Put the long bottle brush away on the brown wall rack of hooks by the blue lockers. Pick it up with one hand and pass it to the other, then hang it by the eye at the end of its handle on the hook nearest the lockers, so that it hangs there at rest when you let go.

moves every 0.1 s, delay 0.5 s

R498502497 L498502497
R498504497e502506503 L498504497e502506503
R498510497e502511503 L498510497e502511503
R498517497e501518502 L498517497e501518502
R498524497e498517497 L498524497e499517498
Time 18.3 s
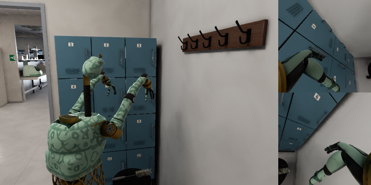C510 R525575601500600500553500585081t513490603i518589604m503590605e490562541 L445575650500600500447500415080t513510603i518411604m503410605e408562592

R497527497e497515494 L498527497e497515495
R497524497e499519499 L498524496e499519499
R498521497e501522502 L498521497e501522502
R498520497e502522503 L498521498e502523503
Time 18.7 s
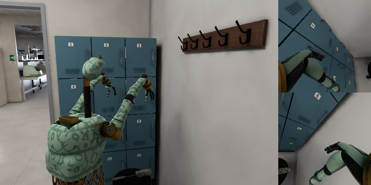C510 R525578601500600500553500585081t513490603i518589604m503590605e490563542 L445578650500600500447500415080t513510603i518411604m503410605e408563592

R499521498e502523503 L498521498e503523503
R499520498e502524505 L499520498e503524504
R498520498e502524504 L499519497e502524504
R498518497e504526506 L498518497e503526506
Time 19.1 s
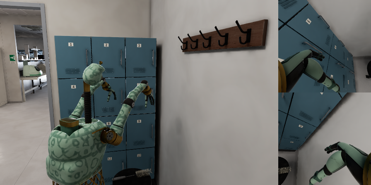C510 R524588601500600500553500585081t513490603i518589604m503590605e488570539 L445588650500600500448500415080t513510603i518411604m503410605e406569590

R498512497e507531512 L498512497e507530512
Re506520511 L498506498e506520511
Le503507505
hold
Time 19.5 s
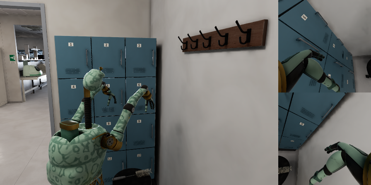C510 R525598601500600500553500585081t513490603i518589604m503590605e488580539 L445598650500600500447500415080t513510603i518411604m503410605e407580590

hold
hold
L499502497
L503505498500501499500
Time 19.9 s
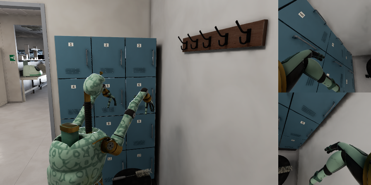C510 R525601601500600500553500585081t513490603i518589604m503590605e490588542 L445601650500600500447500415080t513510603i518411604m503410605e408587592

L511510500499502497500
L521517500498504495500
L531526500497506492500
L540533499496506489500
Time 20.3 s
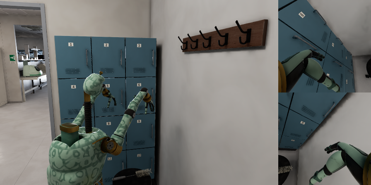C510 R524600601500600500553500585081t513490603i518589604m503590605e490587542 L445601650500600500447500415080t513510603i518411604m503410605e408587592

L547540496494506487500
L553547493492505484500
L555553489489502482500
L554558485488498481500
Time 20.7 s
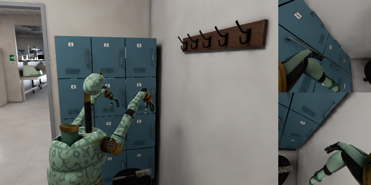C510 R524601601500600500553500585081t513490603i518589604m503590605e490588542 L455608651507600496443501418080t513510603i518411604m503410605e410589593

L549562482487494481500e518526506
L541566480487491482500e518529506
L531570480488487485500
L520573479489482490500
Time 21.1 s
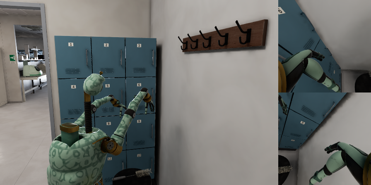C510 R525601601500600500553500585081t513490603i518589604m503590605e490588542 L476624649525596485438504422080t513510603i518411604m503410605e414594595

L508575478491480496500
L495576476492479501500
L483575472494479506500e512534501
L473572468496480512500e508533500
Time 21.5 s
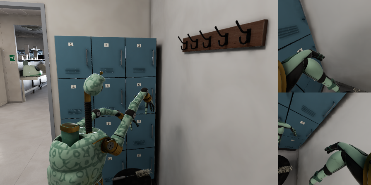C510 R525600601500600500553500585081t513490603i518589604m503590605e490588542 L499656640553580471450503414080t513510603i518411604m503410605e422606599

L463567464496481517500e508531498
L458559460496484519500e507527495
L456549459497488520500e506525495
L456539460498491521500e504523495
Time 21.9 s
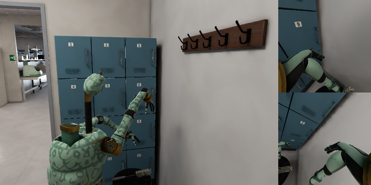C510 R525601601500600500553500585081t513490603i518589604m503590605e490588542 L499689630561577480479492403080t513510603i518411604m503410605e427620600

L459529463498494520500e503520495
L464520467498496518500e501515496
L470513474499497515500e501513496
L477508481499498511500e501510497
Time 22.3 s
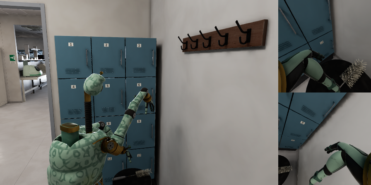C510 R525600601500600500553500585081t513490603i518589604m503590605e490588542 L482716614542590489507485401080t513510603i518411604m503410605e430631599

L486505489499499506500
L494502495499500503500
hold
hold
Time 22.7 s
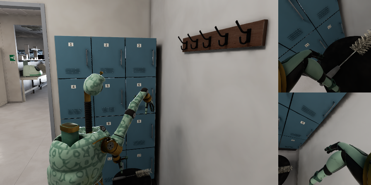C510 R525601601500600500553500585081t513490603i518589604m503590605e490587542 L466726599518598489518486403080t513510603i518411604m503410605e430638597

hold
hold
L498500500
L498499500
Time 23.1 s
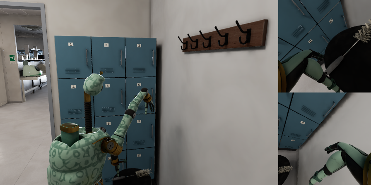C510 R525601601500600500553500585081t513490603i518589604m503590605e490588542 L462727596512599488520486403080t513510603i518411604m503410605e431639596

L498499500
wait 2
L500503502t500495501i500505501m500506500
L501507505t500488501i500512501m500512500
L502509506i500513501m500512500
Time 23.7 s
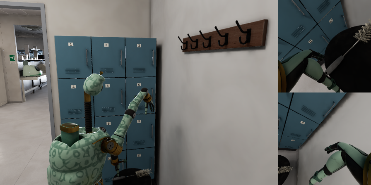C510 R525601601500600500553500585081t513490603i518589604m503590605e490588542 L462727596512599488520486403080t513510603i518411604m503410605e431639596

L502510507501500499500t500488500i500511500m500512500
L502510508t500489500i500511500m500512500
L502511508i500506500m500508500
L503512508t500493500m500502500
L503512507t500498500i500502500m500503500
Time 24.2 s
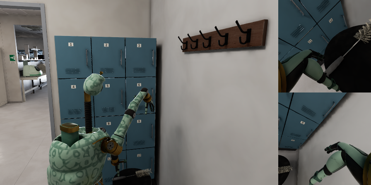C510 R525601601500600500553500585081t513490603i518589604m503590605e490588542 L462729597512599488520486403076t513505604i518417606m504416605e430640596

L501511504t500496500i500504500m500504500
L500510501t500493499i500506499
L500509500t500498500i500503500
L500507499t500494499i500505499m500503499
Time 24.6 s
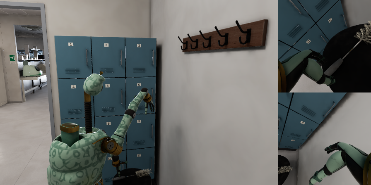C510 R525601601500600500553500585081t513490603i518589604m503590605e490588542 L464734601512599488520486403047t513491605i518431606m504431605e430646595

L500505499t500501500i500499500m500501500
L499504499
L499504499
L499503499
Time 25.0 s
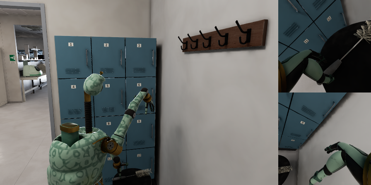C510 R525601601500600500553500585081t513490603i518589604m503590605e490588542 L465739603512599489520486403038t513485604i518436605m504434605e430651592

hold
hold
Lt500496500i500504500m500504500
Lm500505500
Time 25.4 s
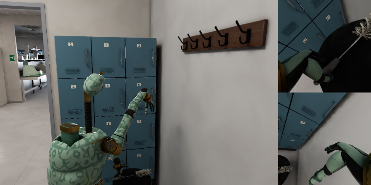C510 R525601601500600500553500585081t513490603i518589604m503590605e490588542 L466742603512599489520486403037t513485604i518436605m504435605e430653591

Lt500496500i500504500m500505500
Lt500497500i500504500m500505500
Lt500497500i500504500m500505500
Lt500497500i500504500m500505500
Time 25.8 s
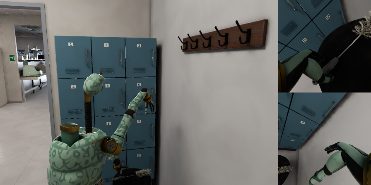C510 R525601601500600500553500585081t513490603i518589604m503590605e490588542 L466742603512599489520486403037t513486604i518435605m504435605e430654590

Lt500497500i500504500m500505500
Lt500497500i500504500m500505500
Lt500496500i500504500m500505500
Lt500501500i500504500m500500499
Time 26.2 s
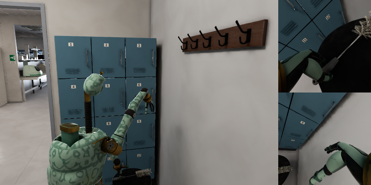C510 R525601601500600500553500585081t513490603i518589604m503590605e490588542 L466742603512599489520486403026t513481604i518441605m504443605e430654590

Li500504500
Li500505500
Lt500494499i500502499m500503499
Lt501484497i500506498m500505499
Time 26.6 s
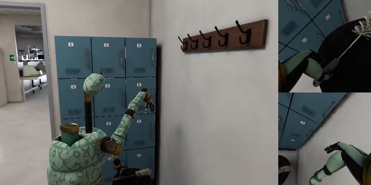C510 R525601601500600500553500585081t513490603i518589604m503590605e490588542 L466742603512599489520486403020t513479604i518445605m504447606e430654590

Lt502477493i499510496m500508498
Lt502477492i499512495
Li499513495m500509497
Lt502479493
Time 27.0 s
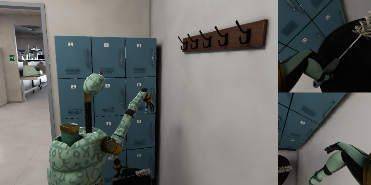C510 R525601601500600500553500585081t513490603i518589604m503590605e490588542 L466742603512599489520486403020t513481604i518449606m504447605e430654590

Li500514495
hold
hold
R497504498502500504500t500508501i500492501m500492500 L499492503505504503500
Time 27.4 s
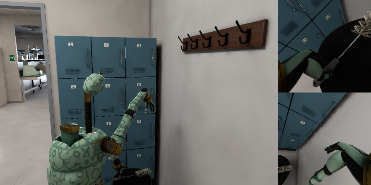C510 R525601601500600500553500585081t513490603i518589604m503590605e490588542 L466742603512599489520486403016t513476604i517449605m503448605e430654590

R496506497503499508500t500512501i500488501m500488500 L499485506509508506500e501496502
R495507496504499510500t500511501i500487501m500488500 L500481506511511507500e499495504
R495508497505499511500t500512500i500489500m500488500 L500479507511512507500e500494504
R494508497506499512500t500512500i500489500m500488500 L500479507511512507500e501494503
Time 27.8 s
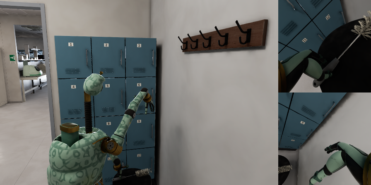C510 R525601601500600500553500585081t513490603i518589604m503590605e490588542 L466742603512599489520486403015t513477604i518449605m503449605e430654590

R494508497505498512500t500508500i500495500m500492500 L499479506512511507500e501494502
R495509497505498512500t500510499i500494499 L500478506512511508500e500495503
R495509498505499513500t500502500i500497500m500497500 L501478506512512508500e501493502
R495508498505499513500t500506499i500495499m500497499 L500478506512512507500e502491502
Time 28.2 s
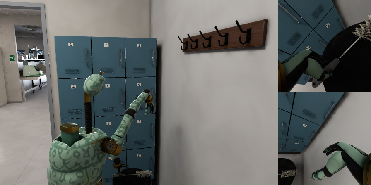C510 R524603601487599505551503586063t513501605i518576606m503578605e491586539 L466736606503600501507501400015t514477604i518449605m503449605e430652591

R494508498506498513500t502521496i500485498m500490498 L500477506512511507500e500492503
R494509498506498513500t500506500i500496500m500498500 L500476505511511507500e501491503
R495509498505499512500t500495501i500504501m500501501 L500476504511512508500e501491503
R495509498505499512500i500508501 L501476504512512508500t500479493i499513495m501508496e500492503
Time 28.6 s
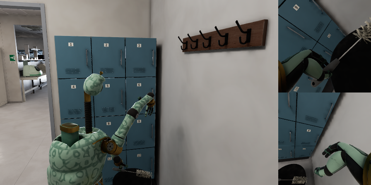C510 R521607600466593513548506587041t513513604i518566605m503568605e496585532 L466725610492597521486520403015t513477604i518449605m503449605e431647593

R495509498505499513500 L501476504512511507500
R495509498505499513500 L502475503512511507500
R495509497505499512500 L502474503512512508500
R494508498505498512500 L502474502511511508500
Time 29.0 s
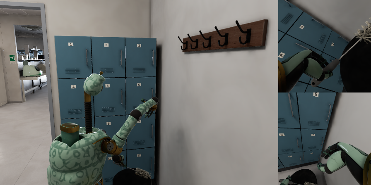C510 R519610600448583519545507589028t513521604i518560605m503563605e500586527 L467714613486591540466534412015t513477604i518449605m503449605e431643595

R494508498505498513500 L502474502511511507500
R494509498505499513500 L502473502512512507500t503478493e502483499
R494510499506499513500 L503473501512512508500e497487504
R494509499506499512500 L503472500512511508500
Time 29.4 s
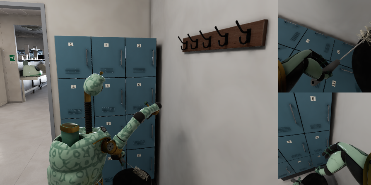C510 R518613600434572524542509590038t513514605i518565605m503565605e504588524 L468704615485581556449542425015t512477604i518450605m504449605e432638595

R495509498505499512500 L503472500512511507500
R495509498505498513500 L504471499512511507500
R494509498505498513500 L504471498512511507500
R493509499505499513500 L504470498511512508500e494481501
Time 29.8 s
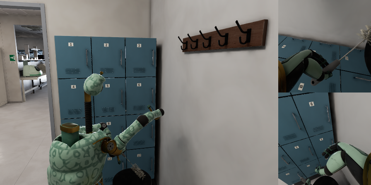C510 R516617600421555527538509592039t513514605i518565605m503565605e509592521 L470692616488568572431547444015t512477604i518450605m504449605e433630595

R493509500505499512500 L505469498511512508500e491481503
R493509501505499512500 L505469498512511507500
R492509502505499513500 L505469497512511507500
R491508503505498513500 L506468496512512507500
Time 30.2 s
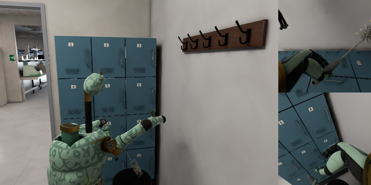C510 R514621599410534529534509594039t513514605i518565605m503565605e516599518 L473677616496551586417546469015t512477605i518450605m504449605e433618593

R491508504505498512500 L506467496512512507500
R490508505505499512500 L506467497512511507500
R489508506505499513500 L506466496512511507500
R489508506506499513500 L506466495512512507500e483475491
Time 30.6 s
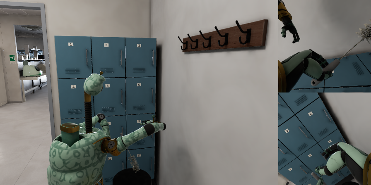C510 R511624600405513529530507595039t513514605i518565605m503565605e520606518 L476663616507536593408538492015t512477605i518450605m504449605e430608592

R489507506506499513500 L506465495511512507500e480476491
R488507507505499512500 L507464495511511507500e479477489
R488507507505499512500 L507464495512511507500t503478492i499511495
R490507505504498511500 L506465495511511507500
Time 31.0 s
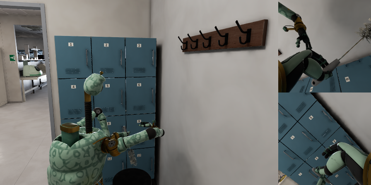C510 R507627603404492527527506596039t513514605i518565605m503565605e522613521 L480648614521520596405527515015t512477605i518450605m504449605e424595587

R491506505504499510500 L506467496510511507500
R491505505504499509500 L505472496509509505500
R492504504503499508500 L503478497507507504500
L501487499504504502500
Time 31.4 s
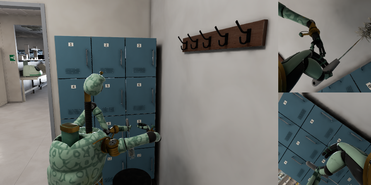C510 R504629606407474524524502597039t513514605i518565605m503565605e522619524 L483634612534508594407514533015t513477605i518450605m504449605e417586583

hold
R498500499500500500500 L499500499
hold
hold
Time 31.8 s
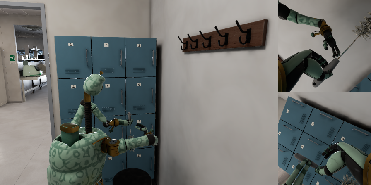C510 R500632608412457520522500598039t513514605i518565605m503565605e521627530 L487619610548499587413498548015t514477604i517449605m504449605e406578577

hold
R497499499
R496499498
L498500499
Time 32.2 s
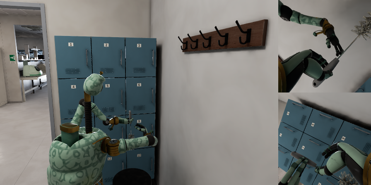C510 R500632609412456520522500598039t513514605i518565605m503565605e521627531 L487618610549498587413497549015t514477604i517449605m504449605e406578577

hold
hold
hold
R498498499 L498498500
R498494499e499495503 L498494500e501496504
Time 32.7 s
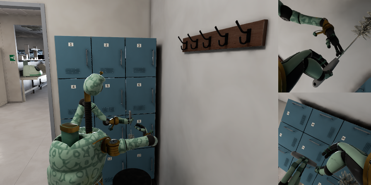C510 R500632608412456520522500598039t513514605i518565605m503565605e521627530 L487618610549498587413497549015t514477604i517449605m504449605e406578577

R498488499e499489504 L498488499e502490504
R497484499e499485504 L498484499e503486503
R497480499e499483503 L498481499e502483502
R498476499e499480502 L498477499e501481501
R498474499e499479502 L499474499t500479493i500512496m500509496e500480501
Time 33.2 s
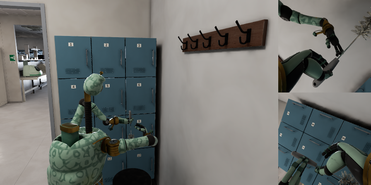C510 R500631608412456520522500598039t513514605i518565605m503565605e521627530 L487618610549498587413497549015t514477604i517449605m504449605e406578577

R498477499e499480502 L499477500e501481502
R498480499e499482503 L498480500e502482502
R498481500e499483503 L498481500e502482502
R498481499e499483503 L498481499e503482503
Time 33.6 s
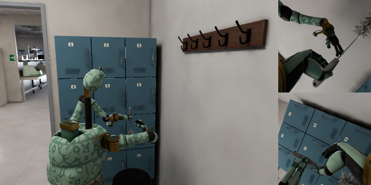C510 R500622608412456520522500598039t513514605i518565605m503565605e521617530 L487608610549498587413497549015t514477604i517449605m504449605e405569577

R498480499e499482503 L498480499e503481503
R498479499e499481503 L498479499e503481502
R498480499e499482503 L498480499e503481502
R498479499e499481503 L498479499e503481503
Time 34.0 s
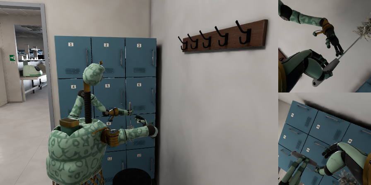C510 R499613608412456520522500598039t513514605i518565605m503565605e521610530 L487600610549498587413497549015t513477604i518449605m503449605e404562577

R499478499e499480503 L498478500e502481503
R498480499e499481504 L498480500e503482503
R497480499e499482503 L498480499e503482502
R498479499e499482503 L498479499e502482502
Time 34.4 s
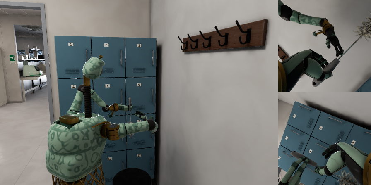C510 R499603608412456520522500598039t513514605i518565605m503565605e521599530 L487590610549498587413497549015t513477604i518450605m503449605e404551577

R498480499e499482503 L498480499e503482503
R498479499e499481503 L498480499e503481503
R498480499e499481504 L498480499e503481503
R498480499e499482504 L498480500e503482503
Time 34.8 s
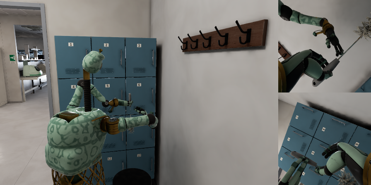C510 R500595608412456520522500598039t513514605i518565605m503565605e521592530 L487582610549498587413497549015t513477604i518450605m503449605e404544577

R497479499e499482503 L498479500e503482502
R497479499e499482503 L498479499e503482502
R498480499e499482503 L498480499e503482503
R498482499e499483504 L498482499e504483504
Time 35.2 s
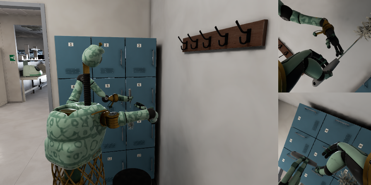C510 R500585608412456520522500598039t513514605i518565605m503565605e521581530 L487572610549498587413497549015t513477604i518450605m503449605e404533577

R498485499e498485505 L498486499e506484505
R498490499e498490505 L498490499e506489505
R498494499 L498495500e504495504
hold
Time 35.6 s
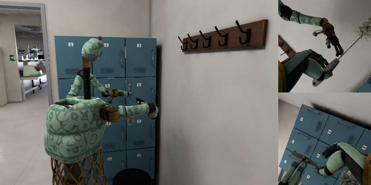C510 R500577608412456520522500598039t513514605i518565605m503565605e521574530 L487564610549498587413497549015t513477604i518450605m503449605e404526577

R497499499 Lt502478492
hold
hold
R497498499
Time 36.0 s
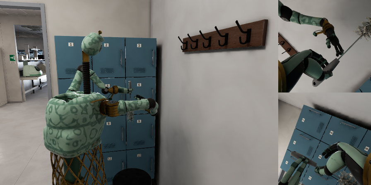C510 R500572608412456520522500598039t513514605i518565605m503565605e521567530 L487558610549498587413497549015t513477604i518450605m503449605e405518578

R491495501501501499500 L498499499
R484492504503503499500
R480490505503503499500
R479490505503502499500
R482491503
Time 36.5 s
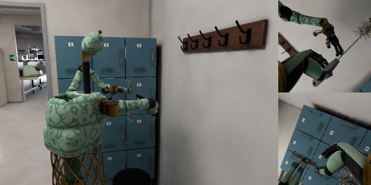C510 R500572608412456520522500598039t513514605i518565605m503565605e521567530 L487558610549498587413497549015t513477604i518449605m503449605e405518578

R485493502
R489495501
R493496500
R495498500
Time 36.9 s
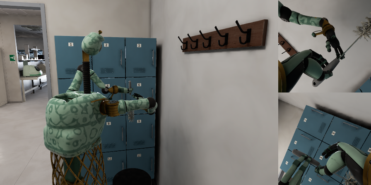C510 R493568611412456521525496597039t513514605i518565605m503565605e521566531 L487558610549498587413497549015t513477604i518449605m503449605e405518578

hold
hold
Rt500506500i500496500m500495500
Rt500507500i500495500
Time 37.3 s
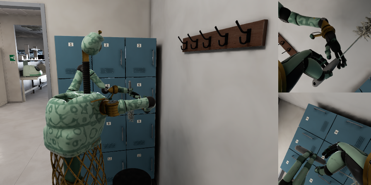C510 R489566612412456521526495596039t513514605i518565605m503565605e521565531 L487558610549498587413497549015t513477604i518449605m503449605e406518578

Ri500495500m500495500
Rt500505500i500495500m500495500
Rt500505500i500495500m500495500
Ri500495500m500495500
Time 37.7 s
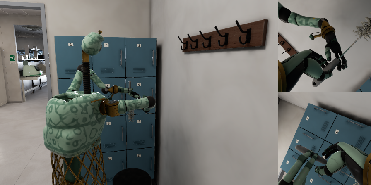C510 R488566612412456521526495596037t513515605i518564605m503564605e521565532 L487558610549498587413497549015t513477604i518449605m503449605e406518578

Rt500504500i500495500m500494500
Rt500505500i500495500m500494500
Rt500505500i500495500m500494500 Li498511496m501510495
Rt500505500i500499500m500494500
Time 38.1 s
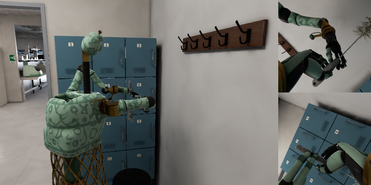C510 R488566612412456521526495596023t513522605i518558605m504557605e521565532 L487558610549498587413497549015t513477604i518449605m503449605e406518578

Rt500500499m500494500
Rm500494499
Rt500509497i500493498m500498498
Rt501518494i499488496m500497497
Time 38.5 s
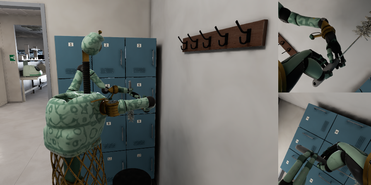C510 R488566612412456521526495596014t513526605i518553606m504551606e521565532 L487558610549498587413497549015t513477604i518449605m504449605e406518578

Rt502523492i499485495m500496497
hold
Rt503517494i499484494
Rt503511496m500497499 Lt498480493i500513495m499509496
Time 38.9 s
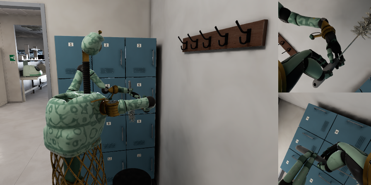C510 R488566612412456521526495596010t513527604i518552605m503546606e521565532 L487558610549498587413497549015t514477604i517449605m505449604e405518578

R499499498t502508497i500487495
Rt502506497i500490496m500498499
Rt501503499i500497499m501500500 Lt496480493i501514495
Rt500499500i499502500m500502500
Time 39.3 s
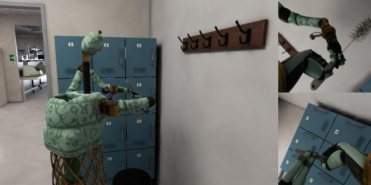C510 R488566612412457521526495596000t512538602i517549605m503543603e521565532 L488558610549497587413497549014t516476604i516448605m505450604e406518577

Rt500498500i500503500m500503500 Lt495480493
Rt500497500i500504500m500504500
Rt500497500i500504500m500505500
Rt501485501i500512500m500514501
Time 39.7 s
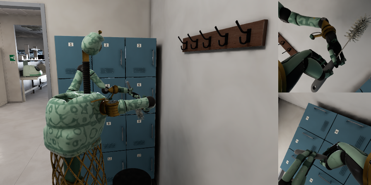C510 R488566612412457521526495597000t513538602i517547604m503543603e521565532 L488558610549497587413497549014t517476604i516447605m503450604e406518577

Rt501481502i501513500m500513502
Rt501482502m500511502
Rt500493501i501501500m500505501 Lt498479492i500511496m501509496
hold
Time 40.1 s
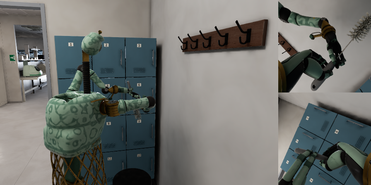C510 R488566612412457521526495597004t512534602i517553605m503547603e521565531 L487558610549498587413497549015t514476604i517448605m503450604e406518578

hold
Rt500501500i500498500
Lt502478493i500509497
hold
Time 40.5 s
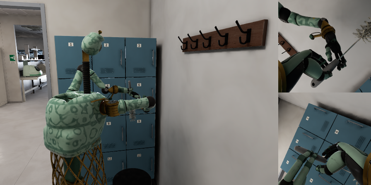C510 R488566612412456521526495596034t513516604i517565605m503560605e521565531 L487558610549498587413497549015t512477604i517449605m503449604e405518578

hold
R498497500504502499500
R498496501507504499500
Lt503478493
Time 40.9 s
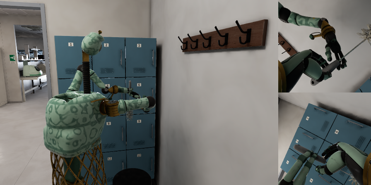C510 R488566612412456521526495596032t513517604i518562605m503561605e521565531 L487558610549498587413497549015t510477604i517450605m503449604e405518578

R498499499502501500500
R498499499
hold
hold
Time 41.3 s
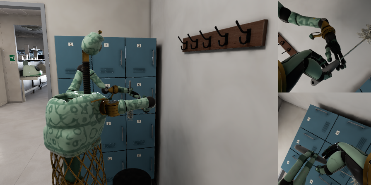C510 R488565612413456521528491596032t513517604i518561605m503561605e521565532 L487558610549498587413497549015t510477604i517450605m503449604e406518578

Rt500504500i500497500m500496500
Rt500505500i500496500m500495500 Lt503478493
Rt500505500i500496500m500495500
Rt500504500i500496500m500495500
Rt500504500i500496500m500495500
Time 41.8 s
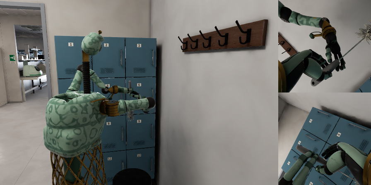C510 R488564612413456521529488595032t513517604i518561605m503561605e520566532 L487558610549498587413497549015t511477604i517450605m503449604e406518578

Rt500504500i500496500m500495500
Rt500504500i500496500m500495500
Rt500504500i500496500m500495500
Rt500501500i500501500m500494500
Ri500499500m500498500
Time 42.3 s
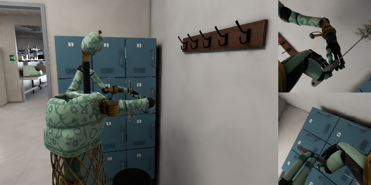C510 R488565613413456521529488595020t513523604i518556605m503555605e520566532 L487558610549498587413497549015t512477605i517450605m503449604e406518578

Rt501509497i500495498m500498498
Rt501517494i499490497m500496497
Rt502521492i499487495m501494496
hold
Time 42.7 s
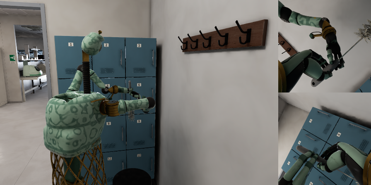C510 R488565613413456521529488595013t513526605i518553605m503550606e520566532 L487558610549498587413497549015t512477605i517450605m503449604e406518578

Rt503517494 Lt502478492i500512496
Ri500487496m500495498
hold
Rt502512496i500490497m500496499
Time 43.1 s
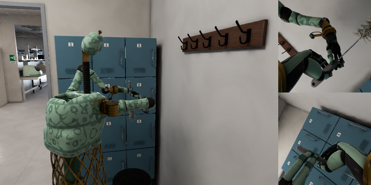C510 R488565613413456521529488595010t513528604i518552605m503548605e520566532 L487558610549498587413497549015t512477605i517449605m503449604e406518578

Rt501504499i499497499m500499500
Rt500499500i499501500m500501500
Rt500498500i499502500m500502500
Rt500497500i500503500m500504500
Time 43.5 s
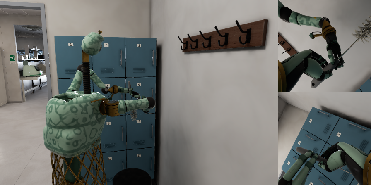C510 R488565613413456521530488595007t512530604i517552605m504547604e520566532 L487558610549498587413497549015t513477604i518448605m503449604e406518577

Rt500496500i500504500m501505500
Rt501493500i500506500m500509500
Ri500504500
Ri500501500
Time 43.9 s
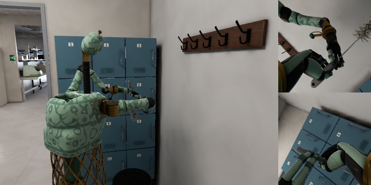C510 R488565613413456521530488595009t512529604i517552605m504548605e520566532 L487558610549498587413497549015t514476604i518448605m503449604e406518577

hold
R498500499499500499500m500501500
R500500498498500494500 Lt500479492
R502499498497500490500i500501500
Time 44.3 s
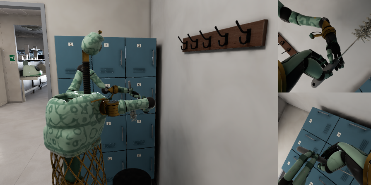C510 R488564613413456521529488595019t512524604i517557605m504553605e520566532 L487558610549498587413497549015t514476604i518449605m503449604e406518578

R501499498498500493500
hold
hold
hold
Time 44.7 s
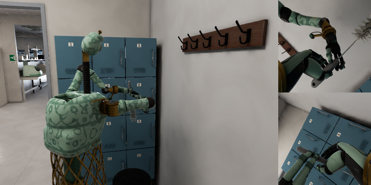C510 R488565612412457522529488595026t513520604i517558605m504558605e521565532 L487558610549498587413497549015t514476604i518449605m503449604e405518578

Rt500504500i500495500m500496500
hold
Ri500495500m500496500
Rt500503500i500495500m500496500
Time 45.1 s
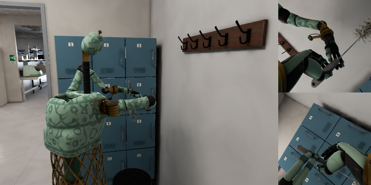C510 R489565612409465522528488595026t513520604i517559605m504559605e521563531 L487558610549498587413497549015t513477604i518449605m503449604e405518578

Ri500495500m500496500
Rt500503501i500495500m500496501
Rt500498500i500500499m500496500
Ri500501499m500495500
Rt500503499i500497499m500499499
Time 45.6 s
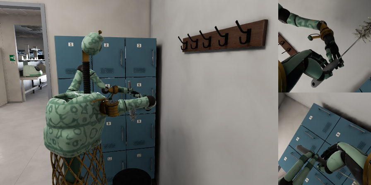C510 R489565612409465522528488595019t513524604i517554605m504555605e521563531 L487558610549498587413497549015t513477604i518449605m503449604e405518578

Rt501511498i500492499m500497499
Rt501518495i500487496m500495497
Rt502521493i499485495m500493497
Ri499485494m500492496
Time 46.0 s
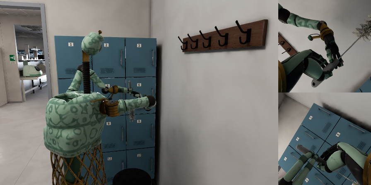C510 R489565612409465522528488595015t513524605i517552605m504550606e521563531 L487558610549498587413497549015t513477604i518449605m503449604e405518578

hold
hold
Rm501493497
Lt501481494i499510496m501509496
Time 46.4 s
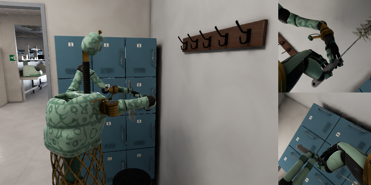C510 R489565612409465522528488595012t513526604i518550605m503550605e521563531 L487558610549498587413497549015t513477604i518449605m503449605e405518577

Lt500485496i499507497m501508497
Lt500488497i499505498m500506498
Lt500490498i500504499m500505498
Lt499491498i500503499m500504498
Lt499492498
Lt499493498i500503499m500503499
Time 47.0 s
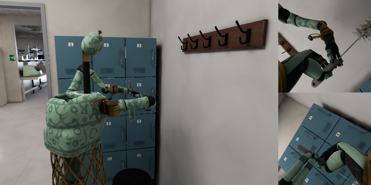C510 R489565612409465523528488595011t512526604i518550605m504549605e521563531 L487558610549498587413497549015t513477604i518449605m504449605e405518577

Lt500495499i500502499m500502499
Lt500498500i500501500m500501500
Lt500501500i500499500m500499500
Lt500502500i500498500m500498500
Lt500503500i500497500m500497500
Lt500504500i500495500m500496500
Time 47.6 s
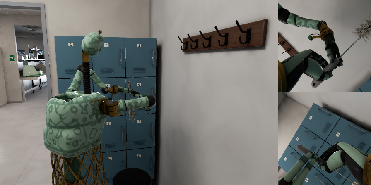C510 R489565612409465523528488595011t513526604i518550605m504549605e521563531 L487558610549498587413497549017t513478604i517448605m504448605e405518577

Lt500504500i500494500m500493500
Li500495500
Lt500500499
Lt500498500
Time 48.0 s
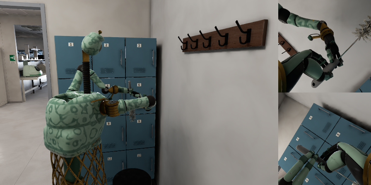C510 R489565612409465522528488595011t513526604i518550605m504549605e521563531 L487558610549498587413497549021t513480605i517447605m504447605e405518577

L497500498i500499500
L493500491
L490500484e497499498
L488500480e494499502
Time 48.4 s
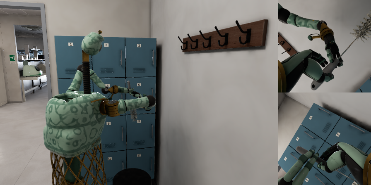C510 R489565612409465522528488595011t513526604i518549605m504549605e521563531 L487558610549498587413497549031t513484605i517440605m504440605e405518578

L486500480e494499503
L487500482e495500504
L490501485e497501506
L494500491e500502505
hold
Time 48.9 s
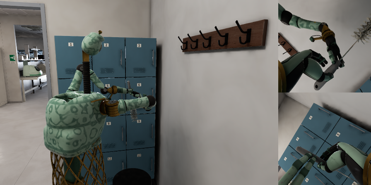C510 R489565612409465522528488595011t513526604i518549605m504549605e521563531 L485558607549498587413497549030t513482605i518440605m504440605e404517576

hold
hold
L488503510e491507521
L477507521e480511533
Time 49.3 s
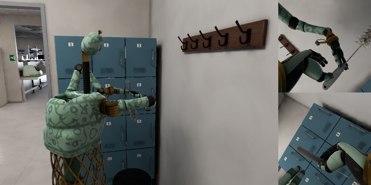C510 R489565612409465522528488595011t513526604i518549605m504549605e521563531 L481558599549498587413497549030t513482605i518439605m504440605e401517577

L473514527e481514533
L474522526e487517531
L478530522e496521531
Rt503520492m500494497 L483535518e503525530
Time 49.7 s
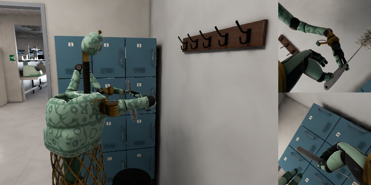C510 R489565612409465522528488595011t513526604i518549605m504549605e521563531 L481558598549498587413497549030t513482605i518439605m504440605e401517577

L485535514e504526528
L484533511
L485528510
L488522509
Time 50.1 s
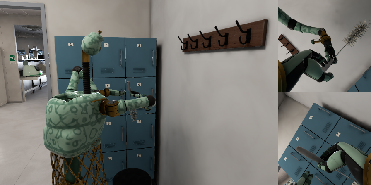C510 R489565613409465522528488595011t513526604i518549605m504549605e521563531 L469566610550498587413497550030t513482605i518439605m504440605e392525594

L492513505
hold
hold
hold
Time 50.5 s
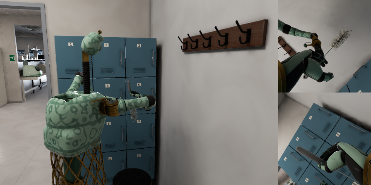C510 R489565612409465523528488595010t513527604i518549605m504549605e521563530 L463581617550498587413497550030t513482605i518439605m504440605e393535604

hold
hold
hold
L499500499
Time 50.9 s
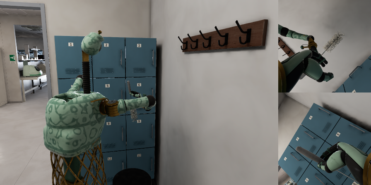C510 R489565612409465522528488595010t513527604i518549605m504549605e521563530 L461586619549497587413497549030t513482605i518439605m504440605e393538606

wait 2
R504487505499502501500
R510473512498505501500
R513465515497507502500
R515460515497509504500
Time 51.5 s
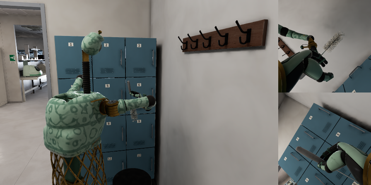C510 R489565612409465522528488595010t513527604i518549605m504549605e521563531 L461586619549498587413497549030t513482605i518439605m504440605e393538606

R517457513498509506500
R518456509498509507500
R519456506498509508500
R520456503499509509500
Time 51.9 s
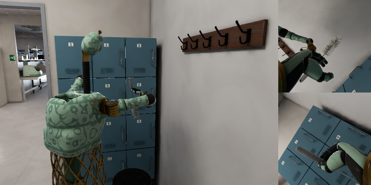C510 R493557616411465527533490594010t513527604i518549605m504549605e520560531 L461586619549498587413497549030t513482605i518439605m504440605e393538606

R520456499500509510500
R520456496500509511500
R520457494500508512500
R519457491501508513500
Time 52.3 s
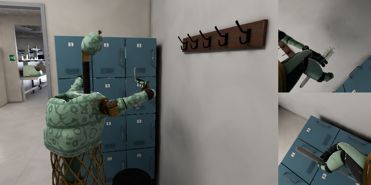C510 R501538622418458540545497589010t513527604i518549605m504549605e519553530 L461586619549498587413497549030t513482605i518439605m504440605e393538606

R520458488502507514500
R520459485502506515500
R519460482503506516500
R520462480504506516500
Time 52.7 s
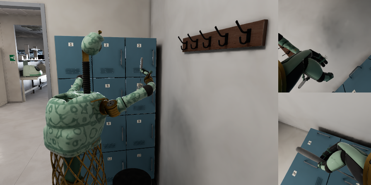C510 R513516622434445551557507582010t513527604i518549605m504550605e516545527 L461586619549498587413497549030t513482605i518439605m504440605e393538606

R519465478504505516500
R517467477504504517500
R517470476504503517500
R515472474504502517500
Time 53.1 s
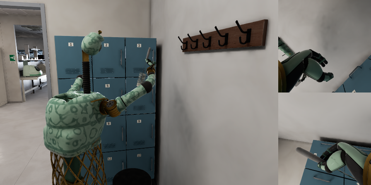C510 R522499618450433554561517577010t513527604i518549605m504550605e515541525 L461586619549498587413497549030t513482605i518439605m504440605e393538606

R514475473505502517500
R513478474505502517500
R511482476505501515500
R509485479504500513500
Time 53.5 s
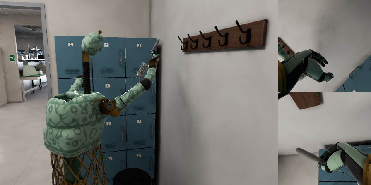C510 R533484608473420553560528574010t513527604i518549605m504550605e513536521 L461586619549498587413497549030t513482605i518439605m504440605e393538606

R507489484503500511500t502516495i499487495m500495498
R505492488502500508500t502512496i499489496m500496498
R501496493501500505500
R498499497t502514496m500495498
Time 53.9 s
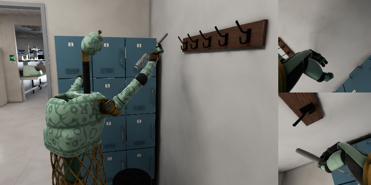C510 R542472595498412547553538576010t513527604i518549605m504550605e507527515 L461586619549498587413497549030t513482605i518439605m504440605e393538606

Rt502516495i500488495
R496500499t502518494i500487494m500494498
Rt502519493i500486494
hold
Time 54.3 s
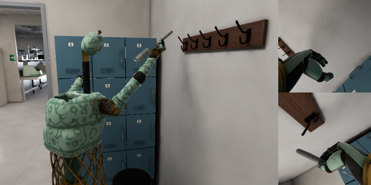C510 R546468590509411544547543577011t513526604i517549605m503550605e505526513 L461586619549498587413497549030t513482605i518439605m504440605e393538606

R496501499m501494497
hold
hold
hold
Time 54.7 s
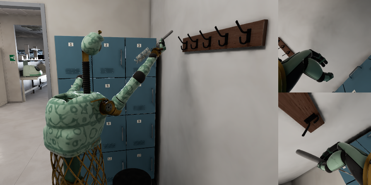C510 R546468590509411544547543577010t513527604i517548605m503550606e504525513 L461586619549498587413497549030t513482605i518439605m504440605e393538606

R499501497498500501500
R503501496496500503500
R506500495495500504500
R508501495494500504500
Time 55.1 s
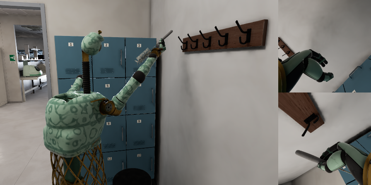C510 R545468590509411544547543577010t512527604i518548605m503550606e504525513 L461586619549498587413497549030t513482605i518439605m504440605e393538606

R509502495494500504500
R508503496494500504500
R505505498496500503500
R502506499
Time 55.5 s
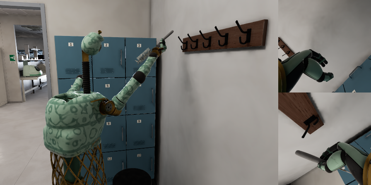C510 R548468589512413548545548575010t512527604i518548605m503550606e505526513 L461586619549498587413497549030t513482605i518439605m504440605e393538606

R500505499
R499503499
R498502499
hold
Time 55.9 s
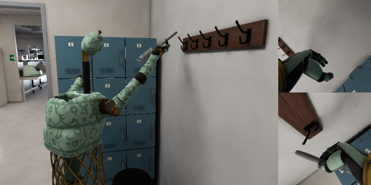C510 R553470588517418555542557571010t512527604i518548605m503550606e506527515 L461586619549498587413497549030t513482605i518439605m504440605e393538606

hold
R496500499
hold
hold
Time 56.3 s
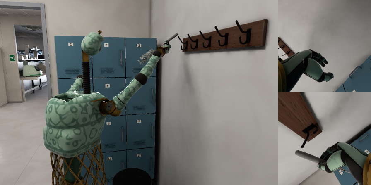C510 R554472588517419555542557571010t512527604i518548605m503550606e507528515 L461586619549498587413497549030t513482605i518439605m504440605e393538606

R497501499500498501500
R498503499501497501500
R500505499
R500504499500499500500
R499503499
R499504500
R499505500t504519493
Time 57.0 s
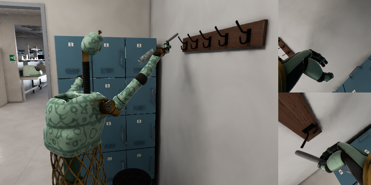C510 R554472588517419556541557571010t512527604i518548605m503550606e507528516 L461586619549498587413497549030t513482605i518439605m504440605e393538606

R499504500
R499504499t504516495i499489496
R500505499t503513496i499491496m500495498
R500505500t503514496i499490496
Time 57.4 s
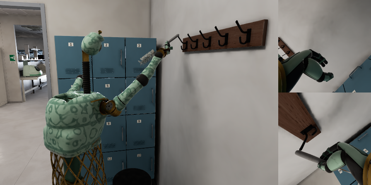C510 R556473588516418555539557572010t512527604i518548605m503550606e509530515 L461586619549498587413497549030t513482605i518439605m504440605e393538606

R500505500t502513496i499490496
hold
Rt503514496
hold
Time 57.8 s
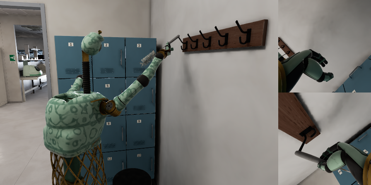C510 R557475589516418556539557572010t513527604i518548605m503550606e510531515 L461586619549498587413497549030t513482605i518439605m504440605e393538606

R496500499
R497501499
R498502500500500501500
R499503500500500502500
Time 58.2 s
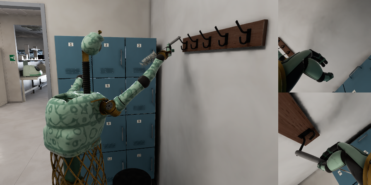C510 R558477589516418555539557572010t512526604i517548605m503550606e511532515 L461586619549498587413497549030t513482605i518439605m504440605e393538606

R499504500500500502500
R499504499500499502500t503516495
R499504499t503518494i500488495m501494497
R499503500499500501500t503516495i500490496
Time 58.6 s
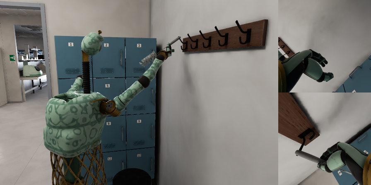C510 R558477589516418555539557572010t513526604i517548605m503550606e511532515 L461586619549498587413497549030t513482605i518439605m504440605e393538606

R498502500t503514495
R496501499500500500500
hold
Rt503513496i500491497m500495498
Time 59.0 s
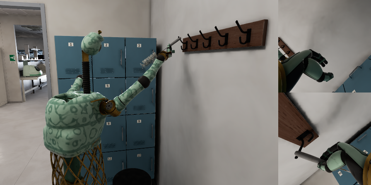C510 R559479589518419556537558573010t512527604i517548605m503550606e512533515 L461586619549498587413497549030t513482605i518439605m504440605e393538606

hold
hold
R495499499
hold
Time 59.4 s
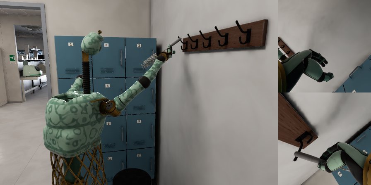C510 R560480590519419556537559572010t512527604i517548605m504550606e511533515 L461586619549498587413497549030t513482605i518439605m504440605e393538606

hold
R497501499
R498503499
R499504500
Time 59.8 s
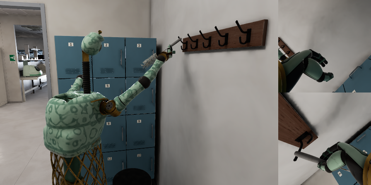C510 R560480590519419556537559572010t513526604i518548605m504550606e511533515 L461586619549498587413497549030t513482605i518439605m504440605e393538606

R499504500500500501500
R499504500
R499504500
R499504499
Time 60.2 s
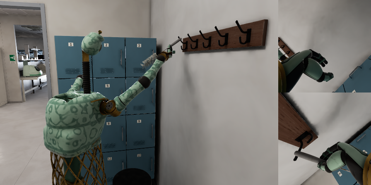C510 R560480590519419556537559572010t513526604i518548605m504550606e512533515 L461586619549498587413497549030t513482605i518439605m504440605e393538606

R499504499
hold
hold
hold
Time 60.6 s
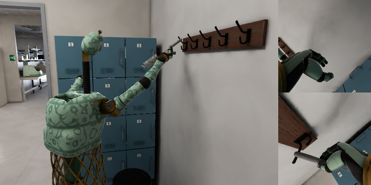C510 R561481590520419556536559572010t513526604i518548605m504550606e512534515 L461586619549498587413497549030t513482605i518439605m504440605e393538606

R497502500500500496500
R499504500501501493500t503510497i499493497m500496498
R499503499501501495500t501503499i500498499m500499499
Rt500499500i500501500m500501500
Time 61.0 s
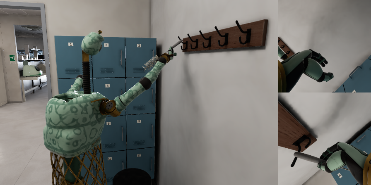C510 R562483590520420556536559572010t513526604i518548605m504550606e513534515 L461586619549498587413497549030t513482605i518439605m504440605e393538606

Rt500498500i500502500m500502500
Rt500497500i500503500m500503500
Rt500496500i500504500m500504500
Rt500494500i500509500m500507500
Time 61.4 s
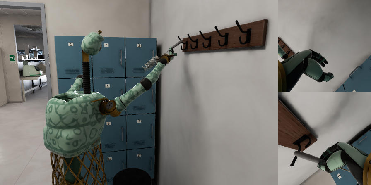C510 R563484591515418555540556572011t513526604i518548605m504550606e514536516 L461586619549498587413497549030t513482605i518439605m504440605e393538606

Rt500497500i500507500
hold
Rm500501499
R497501498t500497500i500504500m500503499
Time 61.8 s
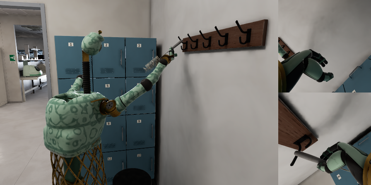C510 R563483591515418555541556572015t513524604i518551605m504553606e514536516 L461586619549498587413497549030t513482605i518439605m504440605e393538606

R500506493t500488500i500512500m500512499
R504511486t500483500i500517500m500517500
R506516478
R506520472
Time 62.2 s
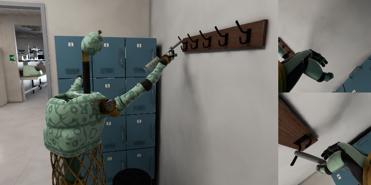C510 R563483590515418555541556572027t513520604i518559605m504559606e514536516 L461586619549498587413497549030t513482605i518439605m504440605e393538606

R504523466
R501524463
R498523465
R497521468
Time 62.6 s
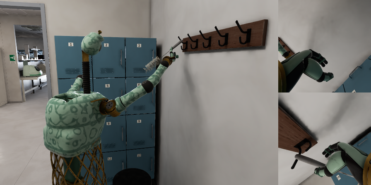C510 R565487587515418555541556572052t513508604i518572605m504572605e516538512 L461586619549498587413497549030t513482605i518439605m504440605e393538606

R497518473
R497515479
R497509488
hold
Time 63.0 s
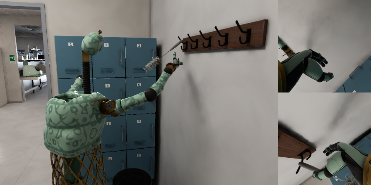C510 R568499570515418555541556572061t513502604i518576605m504576605e520550494 L461586618549498587413497549030t513482605i518439605m504440605e393538606

hold
R495499499
hold
hold
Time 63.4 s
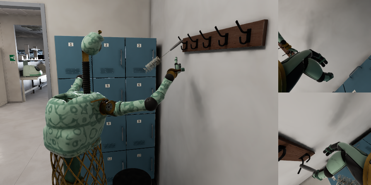C510 R569505561515418555541556572062t513502604i518576605m504576605e520557488 L461586619549498587413497549030t513482605i518439605m504440605e393538606

hold
hold
R497499499
R498499499
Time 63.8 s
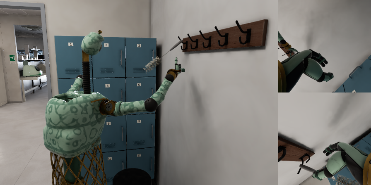C510 R568505561515418555541556572062t513502604i518576605m504576605e520559487 L461586619549498587413497549030t513482605i518439605m504440605e393538606

hold
hold
hold
hold
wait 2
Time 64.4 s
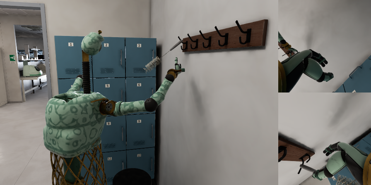C510 R569505561515418555541556572062t513502604i518576605m504576605e520558487 L461586619549498587413497549030t513482605i518439605m504440605e393538606

hold
hold
hold
hold
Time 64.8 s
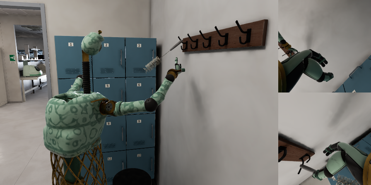C510 R569505561515418555541556572062t513502604i518576605m504576605e520558487 L461586619549498587413497549030t513482605i518439605m504440605e393538606

hold
hold
hold
hold
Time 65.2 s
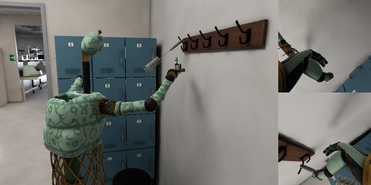C510 R569505561515418555541556572062t513502604i518576605m504576605e520558487 L461586619549498587413497549030t513482605i518439605m504440605e393538606

done
